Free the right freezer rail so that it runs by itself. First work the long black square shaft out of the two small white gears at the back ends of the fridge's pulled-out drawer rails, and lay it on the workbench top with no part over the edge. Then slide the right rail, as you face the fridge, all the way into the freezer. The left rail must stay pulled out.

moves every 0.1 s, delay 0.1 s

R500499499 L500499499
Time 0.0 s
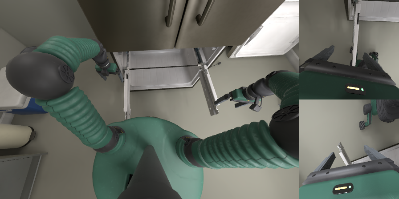C569 R614643298500600500401500513110e562538251 L436650346500600500599500487110e445542279

B502495505
B506483516
L501498500 B512469530
R504502500 B517458540
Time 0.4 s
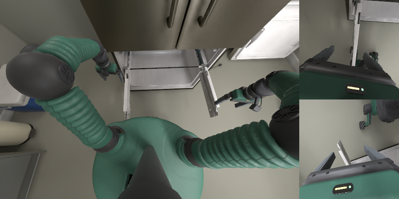C569 R615642298501600500401501512110e565538252 L438651346501600500599499488110e448542279

B520452545
B519454544
B515464536
B509478523
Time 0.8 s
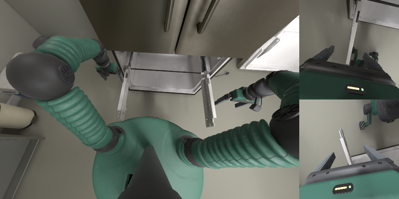C569 R613644298499600500401499513110e560538251 L435650345499600500599501487110e443542279

hold
hold
hold
hold
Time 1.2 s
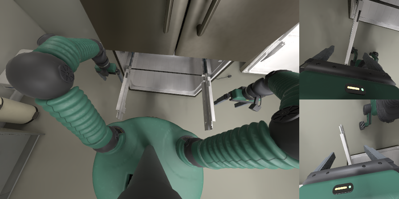C569 R613642298500600500401500512110e562538251 L436651346500600500599500488110e445542279

hold
hold
hold
hold
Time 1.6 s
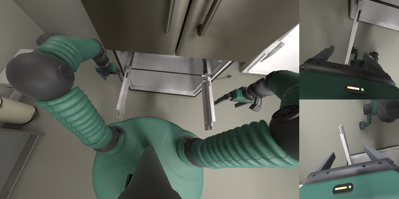C569 R614643298500600500401500513110e562538251 L436650346500600500599500487110e445542279

hold
R495506507503503500497 L492499494500500500489
R491515516506506500490 L484499489500500500467
R485524525509509499500 L475499483
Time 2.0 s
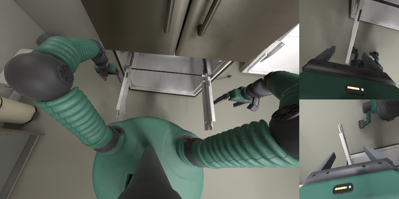C569 R612646301500600504401499517100e563539252 L433650343500600500599500487088e445541278

R481529531512512499494 L469499478500500500468
R479531535514513500500 L465499476
R479531536515513501493 L464499475500500500469
R479530536515513501500 L464499475
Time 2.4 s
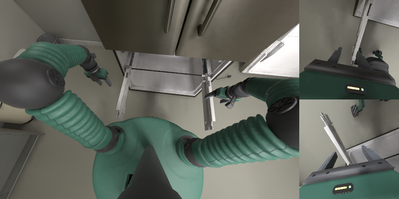C569 R604660316502598522406495533087e565540257 L419651334500600500599500487042e442540272

R479528535515513502494 L464499475500500500469
R479526534515513503500 L465498476
R480525533514512503493 L468498477499500501482
R482522528513511503500 L475499482
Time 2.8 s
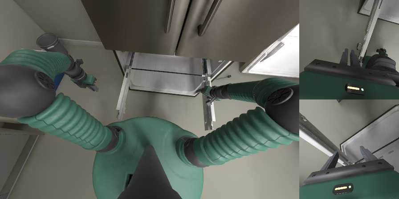C569 R595672330505592540414483548074e574545263 L405650324500600500599500487000e440539269

R484518525512510503500e564529490 L483499488
R485514526513509504494 L488498491
R482515530514510505500
R480516532516511506493 L498499498
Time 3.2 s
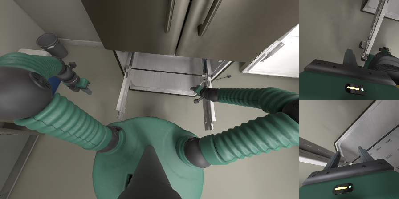C569 R588681341507584553423470556068e599560262 L399650320500600500599500487000e439539268

R478516532516511506500
R478515531517511507494
R477514530517510508500
R478513528516509508494
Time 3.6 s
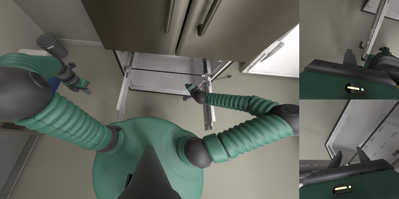C569 R579688354508571569436450559055e616588267 L399650320500600500599500487000e439539268

R478512526516509508500
R480511522515508507500
R488506513509504504500e495523516
Re487485520
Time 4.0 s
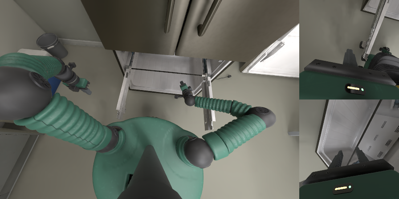C569 R571693363510559580448435555049e617608273 L399650320499600500599500487000e438539268

R499498500501500500500e483469522
Re480469522
R498499502501501501497e480478521
R490503510507504505500e489509518
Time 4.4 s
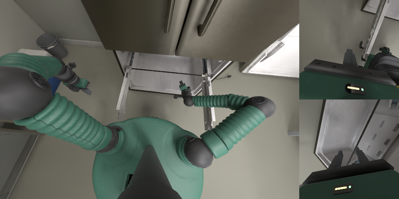C569 R571693363510558581448433554048e610596282 L399650320500600500599500487000e439539268

R482508518512506508500e496540516
R478510520514506509500
R477509519515506510500
R476508517516506511500
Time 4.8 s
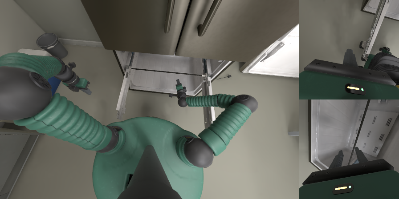C569 R562698371511543590462418544046e608615288 L399650320500600500599500487000e439539268

R476508516516505511500
R476507515516504511500
R476507514516504511500
R476507512515503511500
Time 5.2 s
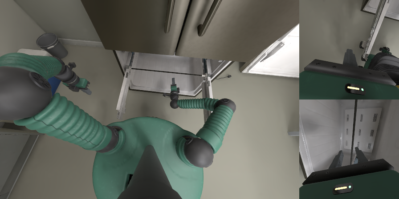C569 R552701378512524596479406526046e601636291 L399650320500600500599500487000e439539268

R476506510515502511500
R476506508516502512500
R478505508515502511500
R486503511510501508500
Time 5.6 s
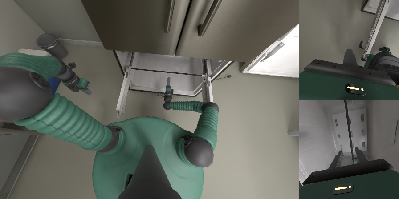C569 R542704382512504599496400505046e590652292 L399650320500600500599500487000e439539268

R494501513505500504500e484507506
R499500509e491500506
hold
R501499500500500500500
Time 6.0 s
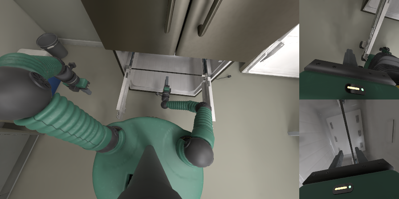C569 R541705386512500599500400500046e585653293 L399651320500600500599500487000e439539268

hold
hold
hold
R500498499
hold
L501497499
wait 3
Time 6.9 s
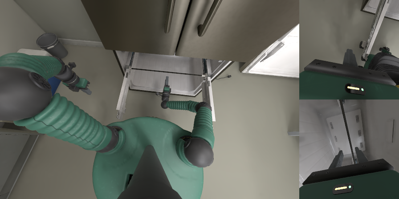C569 R541705386512500599500400500046e585653293 L399650320500600500599500487000e439539268

R501497508500500500492
R503495517500500500480
R504494523
R504493525500500500490
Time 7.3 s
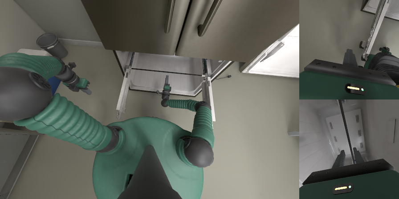C569 R542704392512500599500400500026e584652295 L399650320500600500599500487000e439539268

R504494524
R503497521
R503498517
R502498513
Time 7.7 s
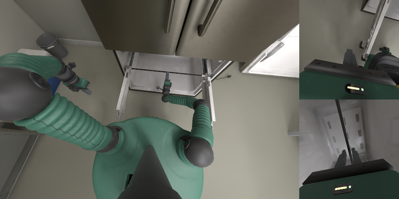C569 R543703401512500599500400500022e581651297 L399650320500600500599500487000e439539268

R502498507
R500498502500500500497
hold
R500498499500500500480
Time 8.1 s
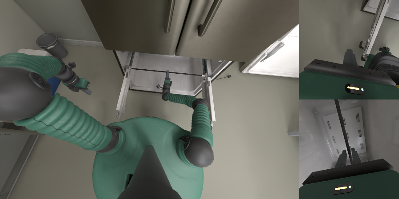C569 R543703404512500599499400500019e580651298 L399650320500600500599500487000e439539268

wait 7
R501498499
hold
hold
R503498499
R505498499
R508498498
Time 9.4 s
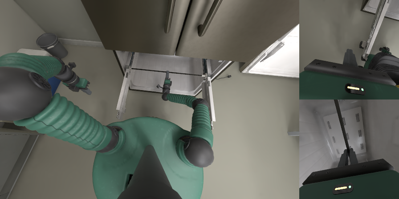C569 R543703403512500599500400500009e580651298 L399650320500600500599500487000e439539268

R509498498
R508498498
R505497499
R505497500
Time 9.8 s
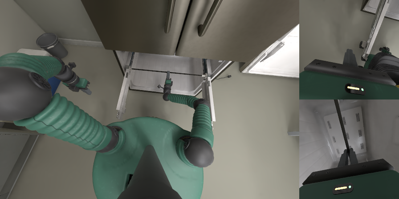C569 R545703403511501599500400501009e582650298 L399650320500600500599500487000e439539268

hold
R503497500
R502497500
hold
R502497500
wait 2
R502498501494501501500
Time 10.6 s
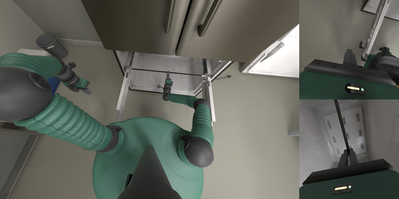C569 R545703403512501599500400501009e581650298 L399650320500600500599500487000e439539268

R502498503487501502500
R502497503484500503500
R502498503483500502500
R502499504483500502500
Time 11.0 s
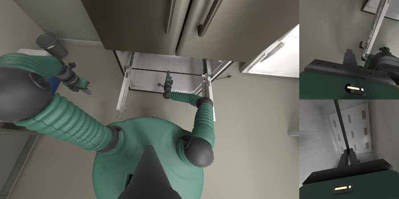C569 R545704404512519597502402519009e586642299 L399650320500600500599500487000e439539268

R502498505482500502500
R501498504482500503500
R501498504482500503500e501474507
R500498504482501502500e496475508
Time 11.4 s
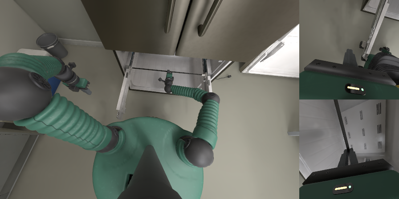C569 R545704406511545589505410544009e588630303 L399650320500600500599500487000e439539268

R500498505482501502500e491474510
R499497505483501502500
R498497504483501503500
R497497504482501503500
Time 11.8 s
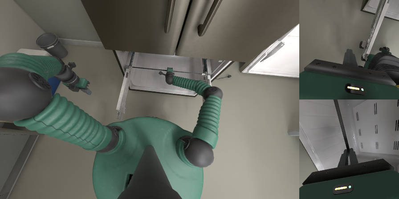C569 R545704408510566574508425566009e583620307 L399650320500600500599500487000e439539268

R495497504483500503500
R492497504487501502500
R490497504491501501500
R488497504
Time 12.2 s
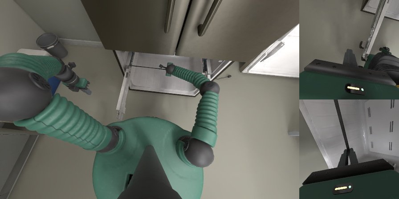C569 R543704410509581557511442581010e574617310 L399650320500600500599500487000e439539267

R488498504499501501500
R490499507503502500500
R493498511505504499500
R495498513506505499500
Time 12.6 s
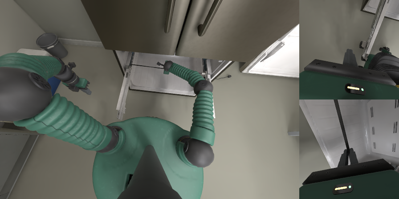C569 R539704413510582557514442580009e568619312 L399650320500600500599500487000e439539267

R495497514507505499500
R496498514507504499500
R497497512507504499500
R498497506505504499500
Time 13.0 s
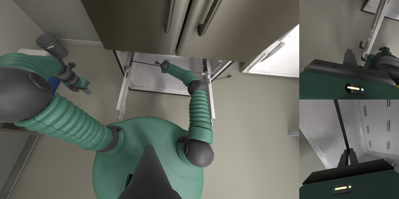C569 R538704420516576563518435574009e561622313 L399650320500600500599500487000e439539267

R500498500502504500500
hold
hold
hold
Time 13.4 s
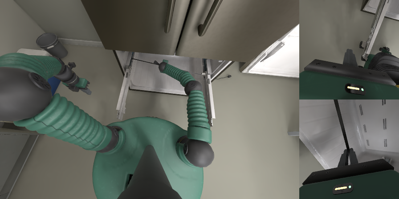C569 R538704420519574564521433571009e560622313 L399650320500600500599500487000e439539267

R502496491501504499500
R504494482503509499500
R508491473503511499500
R511488466501511500500
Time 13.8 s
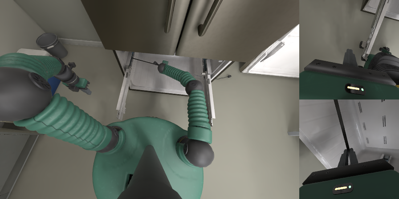C569 R539703415525572564526431567009e563618313 L399650320500600499599500487000e439539267

R508483458499508500500
R503478452498504500500
R500475449497501501500e527472491
R499473448497501501500e527472488
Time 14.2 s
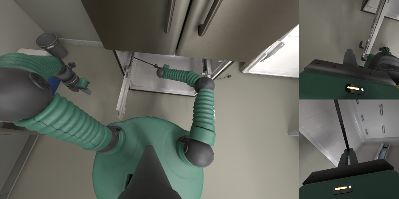C569 R541696397531573561533431565009e574607310 L399650320500600499599500487000e439539268

R499472449496500501500
R498471449495499501500
R498469451494497502500
R498466453492495503500
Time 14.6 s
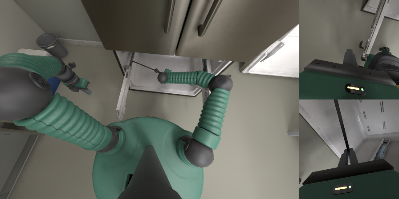C569 R540686379529576558534435568009e581597306 L399650320500600499599500487000e439539268

R498462455490493503500e524468474
R498460456488492503500
R498459457488491504500
R498458459488491504500
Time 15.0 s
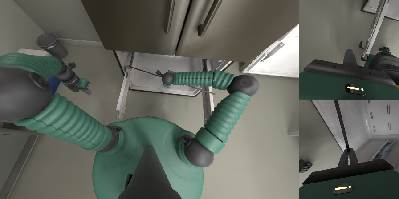C569 R539669358519585548528448581009e593580292 L399650320500600499599500487000e439539268

R501456461489492504500e520480467
R504454464489493503500e519486468
R508451470490494503500
R512449476492496503500 L500498499
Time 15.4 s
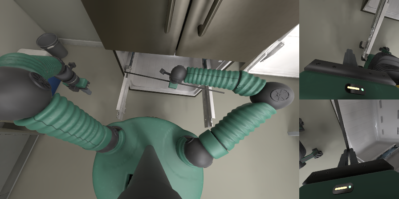C569 R540651342509593536520463591009e601572277 L399650320500600499599500487000e439539268

R517447483494498502500
R520447488495499501500
R522446490496500501500
R522446491496500501500
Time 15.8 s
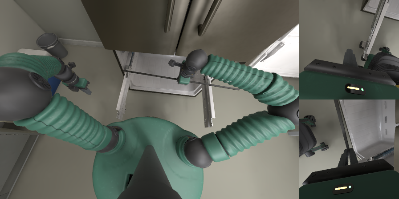C569 R546632336506595529518470594009e605569269 L399650320500600499599500487000e439539268

R522446491496500501500
R522446491496500500500
R523446491497501500500e493485487
R523446491497501501500e485475480
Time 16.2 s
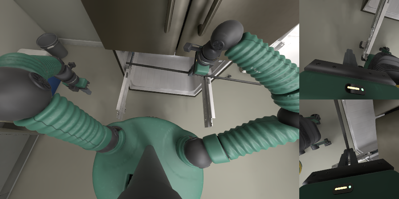C569 R557608332505597523518476595009e604564261 L399650320500600499599500487000e439539268

R522447491496500501500e477467476
R521448491497500500500e474470482
R517456493498500500500e476476488
R513468495498500500500e481484494
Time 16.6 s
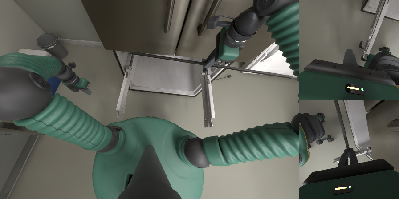C569 R566587329504598518518481596009e595553253 L399650320500600500599500487000e439539268

R507482497e489492498
hold
hold
R500498499
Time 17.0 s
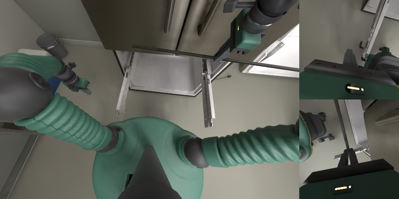C569 R569581328504598517518483597009e592551253 L399650320500600500599500487000e439539268

hold
B500496498
B500489494
B499481490
B499473487
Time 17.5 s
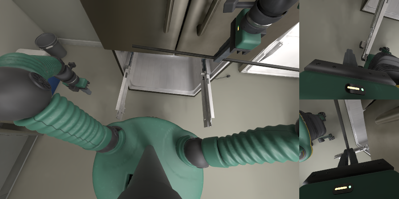C569 R569581328504598517518483597009e595551252 L400651320500600499599500487000e442539268

B498466483
B498460479
B498454476
B497449473
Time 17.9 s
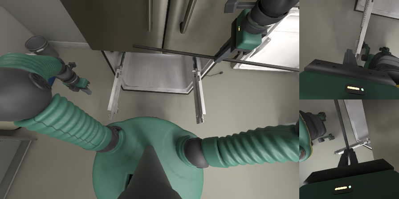C569 R570581328504598517518483597009e597551251 L400650320500600499599500487000e443539268

B496444470
B496439468
B496435466
B496433465
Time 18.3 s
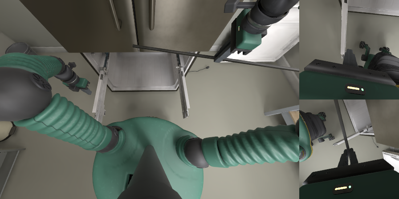C569 R570581328504598517518483597009e594551252 L400650320500600499599500487000e440539268

B496431464
B496430463
B495429463
B495430463
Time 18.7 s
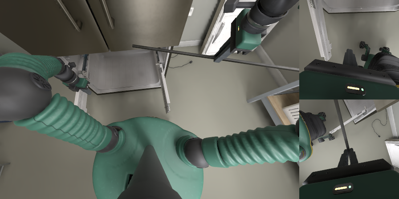C569 R569581328504598517518483597009e597551250 L399650320500600499599500487000e444539268

B495431464
B496434465
B496437467
B496441469
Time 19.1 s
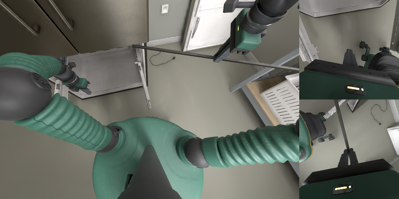C569 R569581328503598517518483597009e595551251 L399650320499600499599501487000e442539268

B497446471
B497451474
B498456477
B498463480
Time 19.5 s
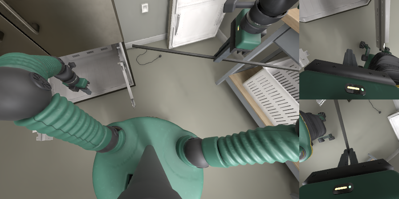C569 R569581328503598517518483597009e594551251 L399650320499600499599501487000e441539268

B499470484
B499477488
B499485492
B499493496
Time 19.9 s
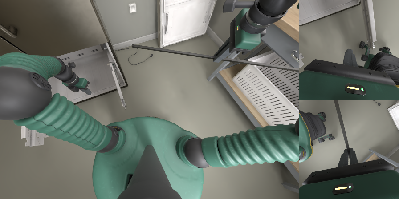C569 R568581328503598517518483597009e591551252 L398650320499600499599501487000e438539268

L498500499 B501496498
B504494497
B508488494
B512481490
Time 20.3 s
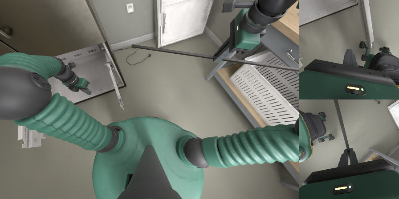C569 R569581328504598517518482597009e593551253 L399650320500600500599500487000e439539268

B515475486
B518470483
B521465480
B524460477
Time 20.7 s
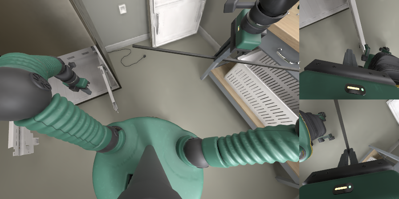C569 R570581328504598517518483597009e596551253 L400650320500600500599500487000e443539269

B527455475
B530451473
B532447471
B533444469
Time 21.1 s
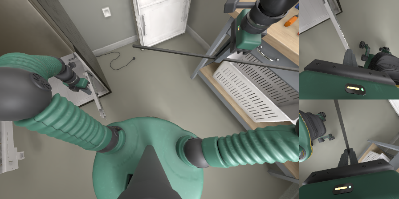C569 R570581328504598517518483597009e597551253 L400650320500600499599500487000e444539270

B534442467
B535441466
B536439466
B536438465
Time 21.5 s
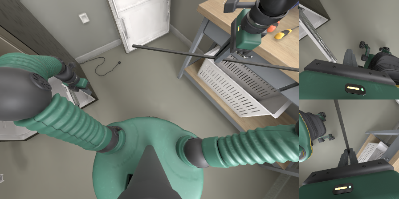C569 R569581328504598517518483597009e597551253 L400650320500600499599500487000e444539270

B536438465
B535439466
B535441467
B534443468
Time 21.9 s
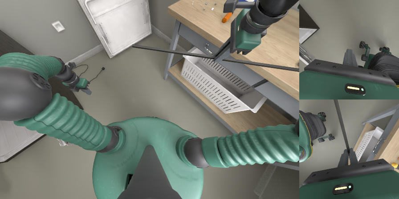C569 R569581328503598517518483597009e596551253 L399650320500600499599500487000e443539270

B532445469
B530448471
B529452473
B526457476
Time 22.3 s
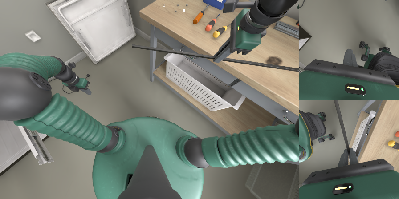C569 R569581328503598517518483597009e595551253 L399650320499600499599501487000e442539270

B523462478
B520467481
B517472484
B514477487
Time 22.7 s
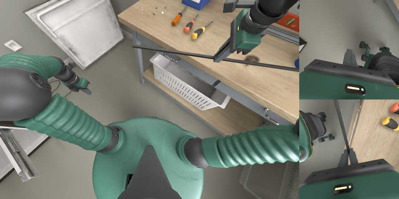C569 R569581328503598517518483597009e593551253 L399650320499600499599501487000e440539269

B511483491
B507490494
B502496497
hold
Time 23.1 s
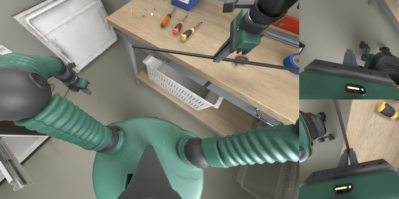C569 R568581328503599517518483597009e591551252 L398650320499600499599501487000e437539268

hold
hold
hold
hold
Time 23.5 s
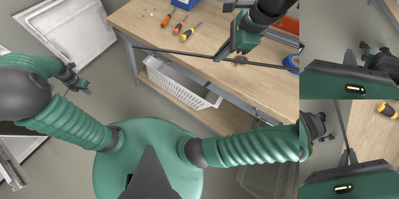C569 R569581328504598517518483597009e592551253 L399650320500600500599500487000e439539268

hold
hold
R501500501499503500500
R503502502498507501500
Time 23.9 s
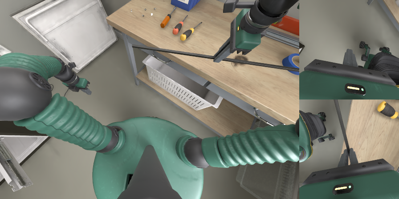C569 R569581328504599516520483597009e592551253 L399650320500600500599500487000e439539268

R505504505496512502500
R506505506495515503500
R506507507495516502500
R506507507495516502500
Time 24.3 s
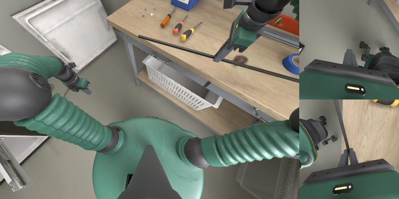C569 R571584331503600508540491591009e589550258 L399650320500600500599500487000e439539268

R506509507495516502500
R506513507495515503500
R505520505497511502500
R503524503498506501500
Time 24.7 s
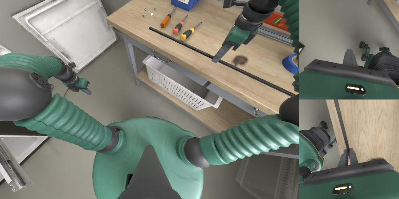C569 R574591334500600501559499581009e589552263 L399650320500600500599500487000e439539268

R501521500
R500515499
R500510499
R500506498
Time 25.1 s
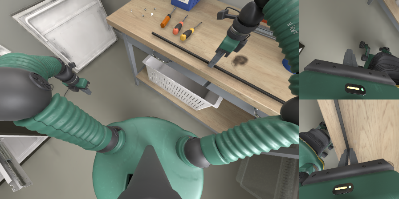C569 R574599334500600500561500579009e592554262 L399650320500600500599500487000e439539268

hold
R499501499
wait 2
R500501499500500500519
R500500499
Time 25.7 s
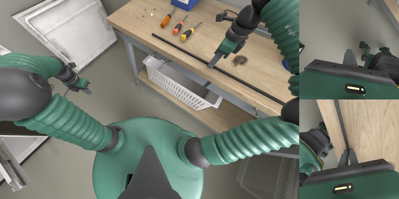C569 R574600335500600500561500579010e592554262 L399650320500600500599500487000e439539268

R499499498
R498497497
R498490498
R499481498500500500509
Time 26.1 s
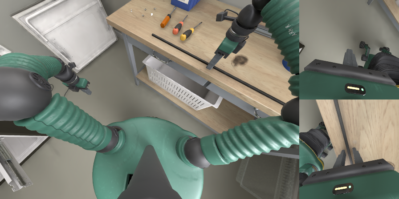C569 R574599335500600500561500579028e592554262 L399650320500600500599500487000e439539268

R496471495501500499500
R492465489503500498522
R486468481506500496500
R483476476507500494519
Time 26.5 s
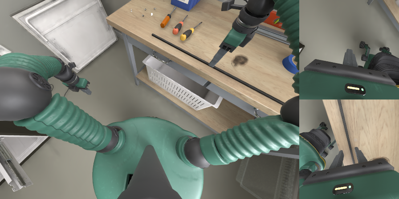C569 R572587332502600503561496579058e587549258 L399650320500600499599500487000e439539268

R484483477506500495500
R488488483504500497500
R494494491502500498500
R498498497
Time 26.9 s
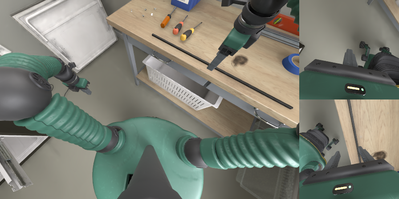C569 R566581324509599512560485578070e585545249 L399650320500600500599500487000e439539268

hold
hold
hold
B501503505
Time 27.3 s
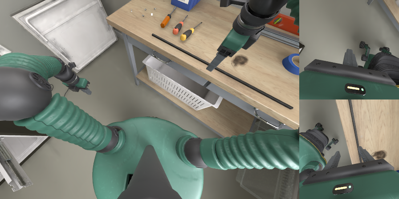C569 R566581324510599512560485578070e585545249 L399650320500600500599500487000e439539268

B502508513
B503514522
B504520532
B505526541
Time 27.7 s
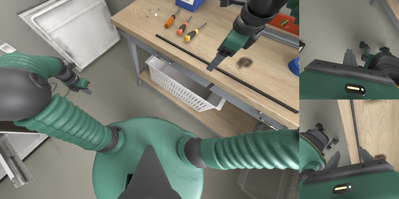C569 R565581324509599512560485578070e582545251 L398650320499600500599501487000e436539268

B505531548
B506535555
B507539562
B507542568
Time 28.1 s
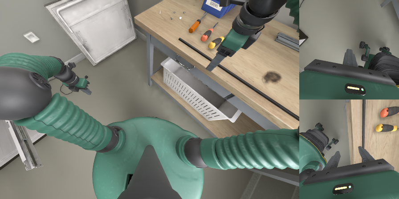C569 R565581324509599512560485578070e584545249 L398650320499600500599501487000e438539268

B507545573
B507547576
B507549579
B507550580
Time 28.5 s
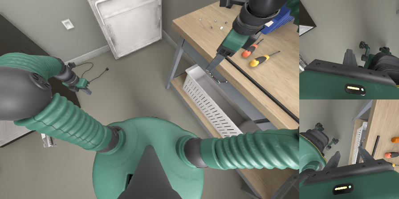C569 R565581323509599511560485578070e581545253 L399650320500600500599500487000e434539267

B508551580
B508550580
B507548578
B507546575
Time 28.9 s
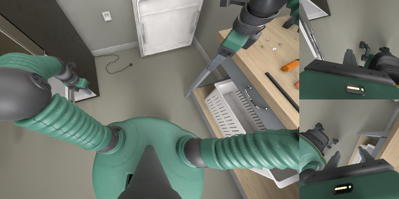C569 R566581323509599511560485578070e582545252 L399650320500600499599500487000e435539267

B507544570
B507541565
B506537559
B505532552
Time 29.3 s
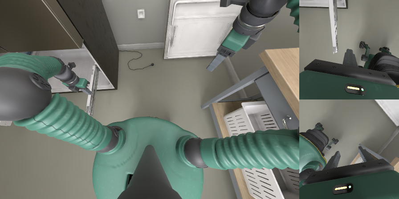C569 R566581323510599511560485578070e583545251 L399650320500600500599500487000e437539267

B505527544
B505522536
B504517528
B502512518
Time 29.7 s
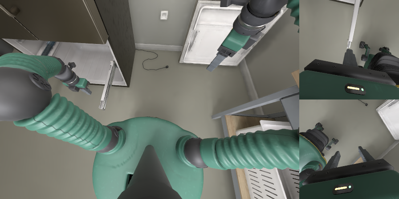C569 R566581323510599511560485578070e585545250 L400650320500600500599500487000e439539267

B501506509
hold
hold
hold
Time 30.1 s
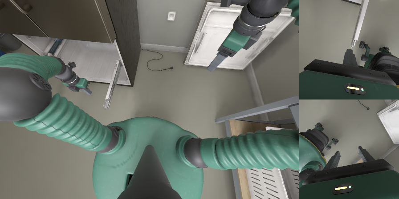C569 R566581323510599512560485578070e586546249 L400650320500600500599500487000e440539268

hold
hold
L501509494501500500500
L503520488
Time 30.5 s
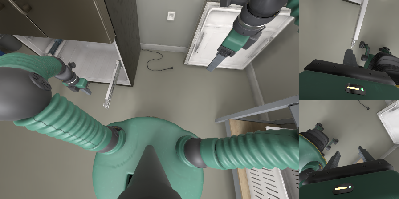C569 R566581324509599512560485578070e585545249 L399650320500600500599500487000e439539268

L504533482502500500500
L505542477503499499500
L506546474503499499500
L506547474503500500500
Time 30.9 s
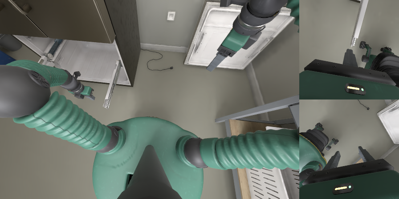C569 R566581324509599512560485578070e585545249 L401666312501600503599500488000e435541271

L506549477503500500500
L505549481503499500500
L503548491
L502543502501500500500
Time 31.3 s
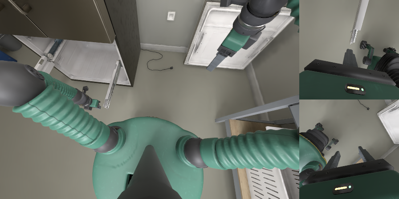C569 R566581324509599512560485578070e585545249 L403688303501600506599500489000e421549280

L502526511
R501499499 L503509518
L504500529503500500500
L505499541506500500500
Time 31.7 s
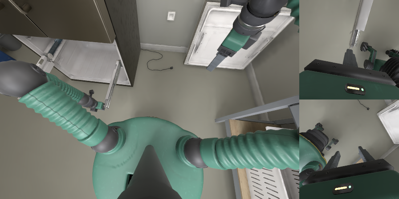C569 R566581324509599512560485578070e585545249 L404698309501600507599500488000e417555287

L507499551508500499500
L507499557509500499500
L507499559509500499500
L507499559509500499500
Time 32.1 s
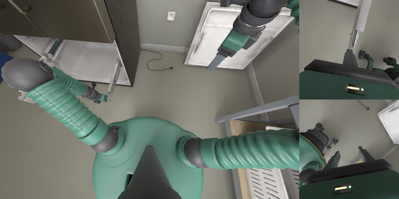C569 R566581324509599512560485578070e585545249 L407698331502598518599500488000e416559293

L507498558510500499500
L507498558510500499500
L507498558510500499500
L507498558509500499500
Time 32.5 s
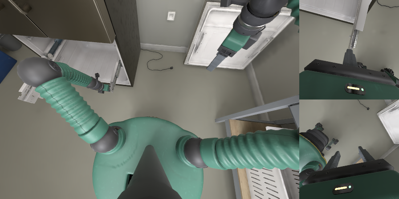C569 R566581324509599512560485578070e585545249 L410699352504596529599500488000e416564298

L507498558509500499500
L507498558510500500500
L507498558510500499500
L507498557510500499500
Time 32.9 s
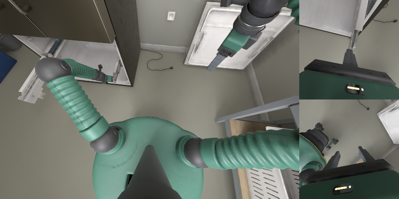C569 R566581323509599512560485578070e585545249 L413699380505590542599500488000e416575307

L507498557510500499500
L507498555509500499500
L506498547506500500500
L505498537504500500500
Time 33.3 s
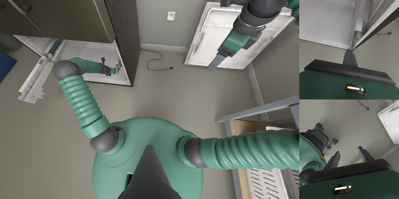C569 R566581323509599512560485578070e585545249 L416699404507585553599499488000e419586315

L504498527503500500500
L503497521
L502497517e514512510
L501498514
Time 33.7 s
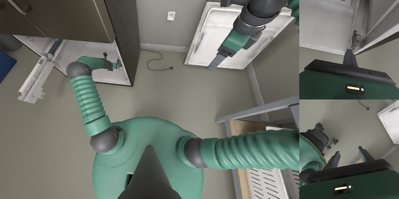C569 R566581323509599512560485578070e585545249 L417699415507583555599500488000e424592319

L501498508
hold
L500498501
hold
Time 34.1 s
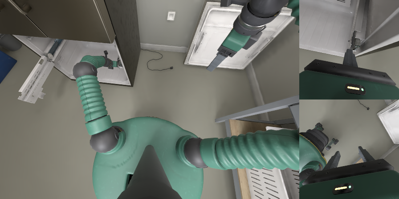C569 R566581323509599512560485578070e585545249 L417699418507583555599500488000e425594320

L500498499
L499498491
L497498479500500500524
L495494465498500500500
L495490456495500501540
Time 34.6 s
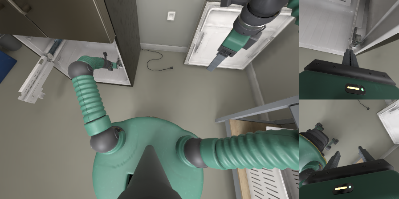C569 R566581323509599512560485578070e585545249 L416698410507584555599500488016e421587316

L495487452493500501539
L494487452492500501539
L495489460492500501500
L496492470494500500500
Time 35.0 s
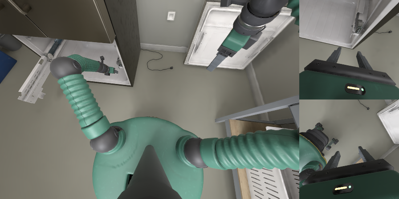C569 R566581323510599512560485578070e585545249 L414693392505588546599501488070e421574309

L499495484
L499498494498500500500
hold
hold
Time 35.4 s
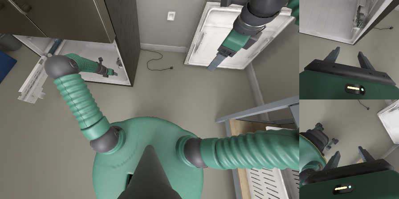C569 R566581323509599512560485578070e585545249 L414693388505590543599500488070e421572308

L500498499
hold
hold
hold
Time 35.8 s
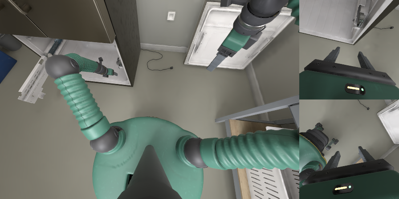C569 R566581323509599512560485578070e585545249 L414693388505590543599500488070e421572308

hold
hold
hold
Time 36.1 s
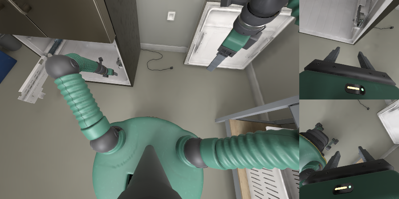C569 R566581323509599512560485578070e585545249 L414693388505590543599500488070e421572308

hold
hold
hold
hold
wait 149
done
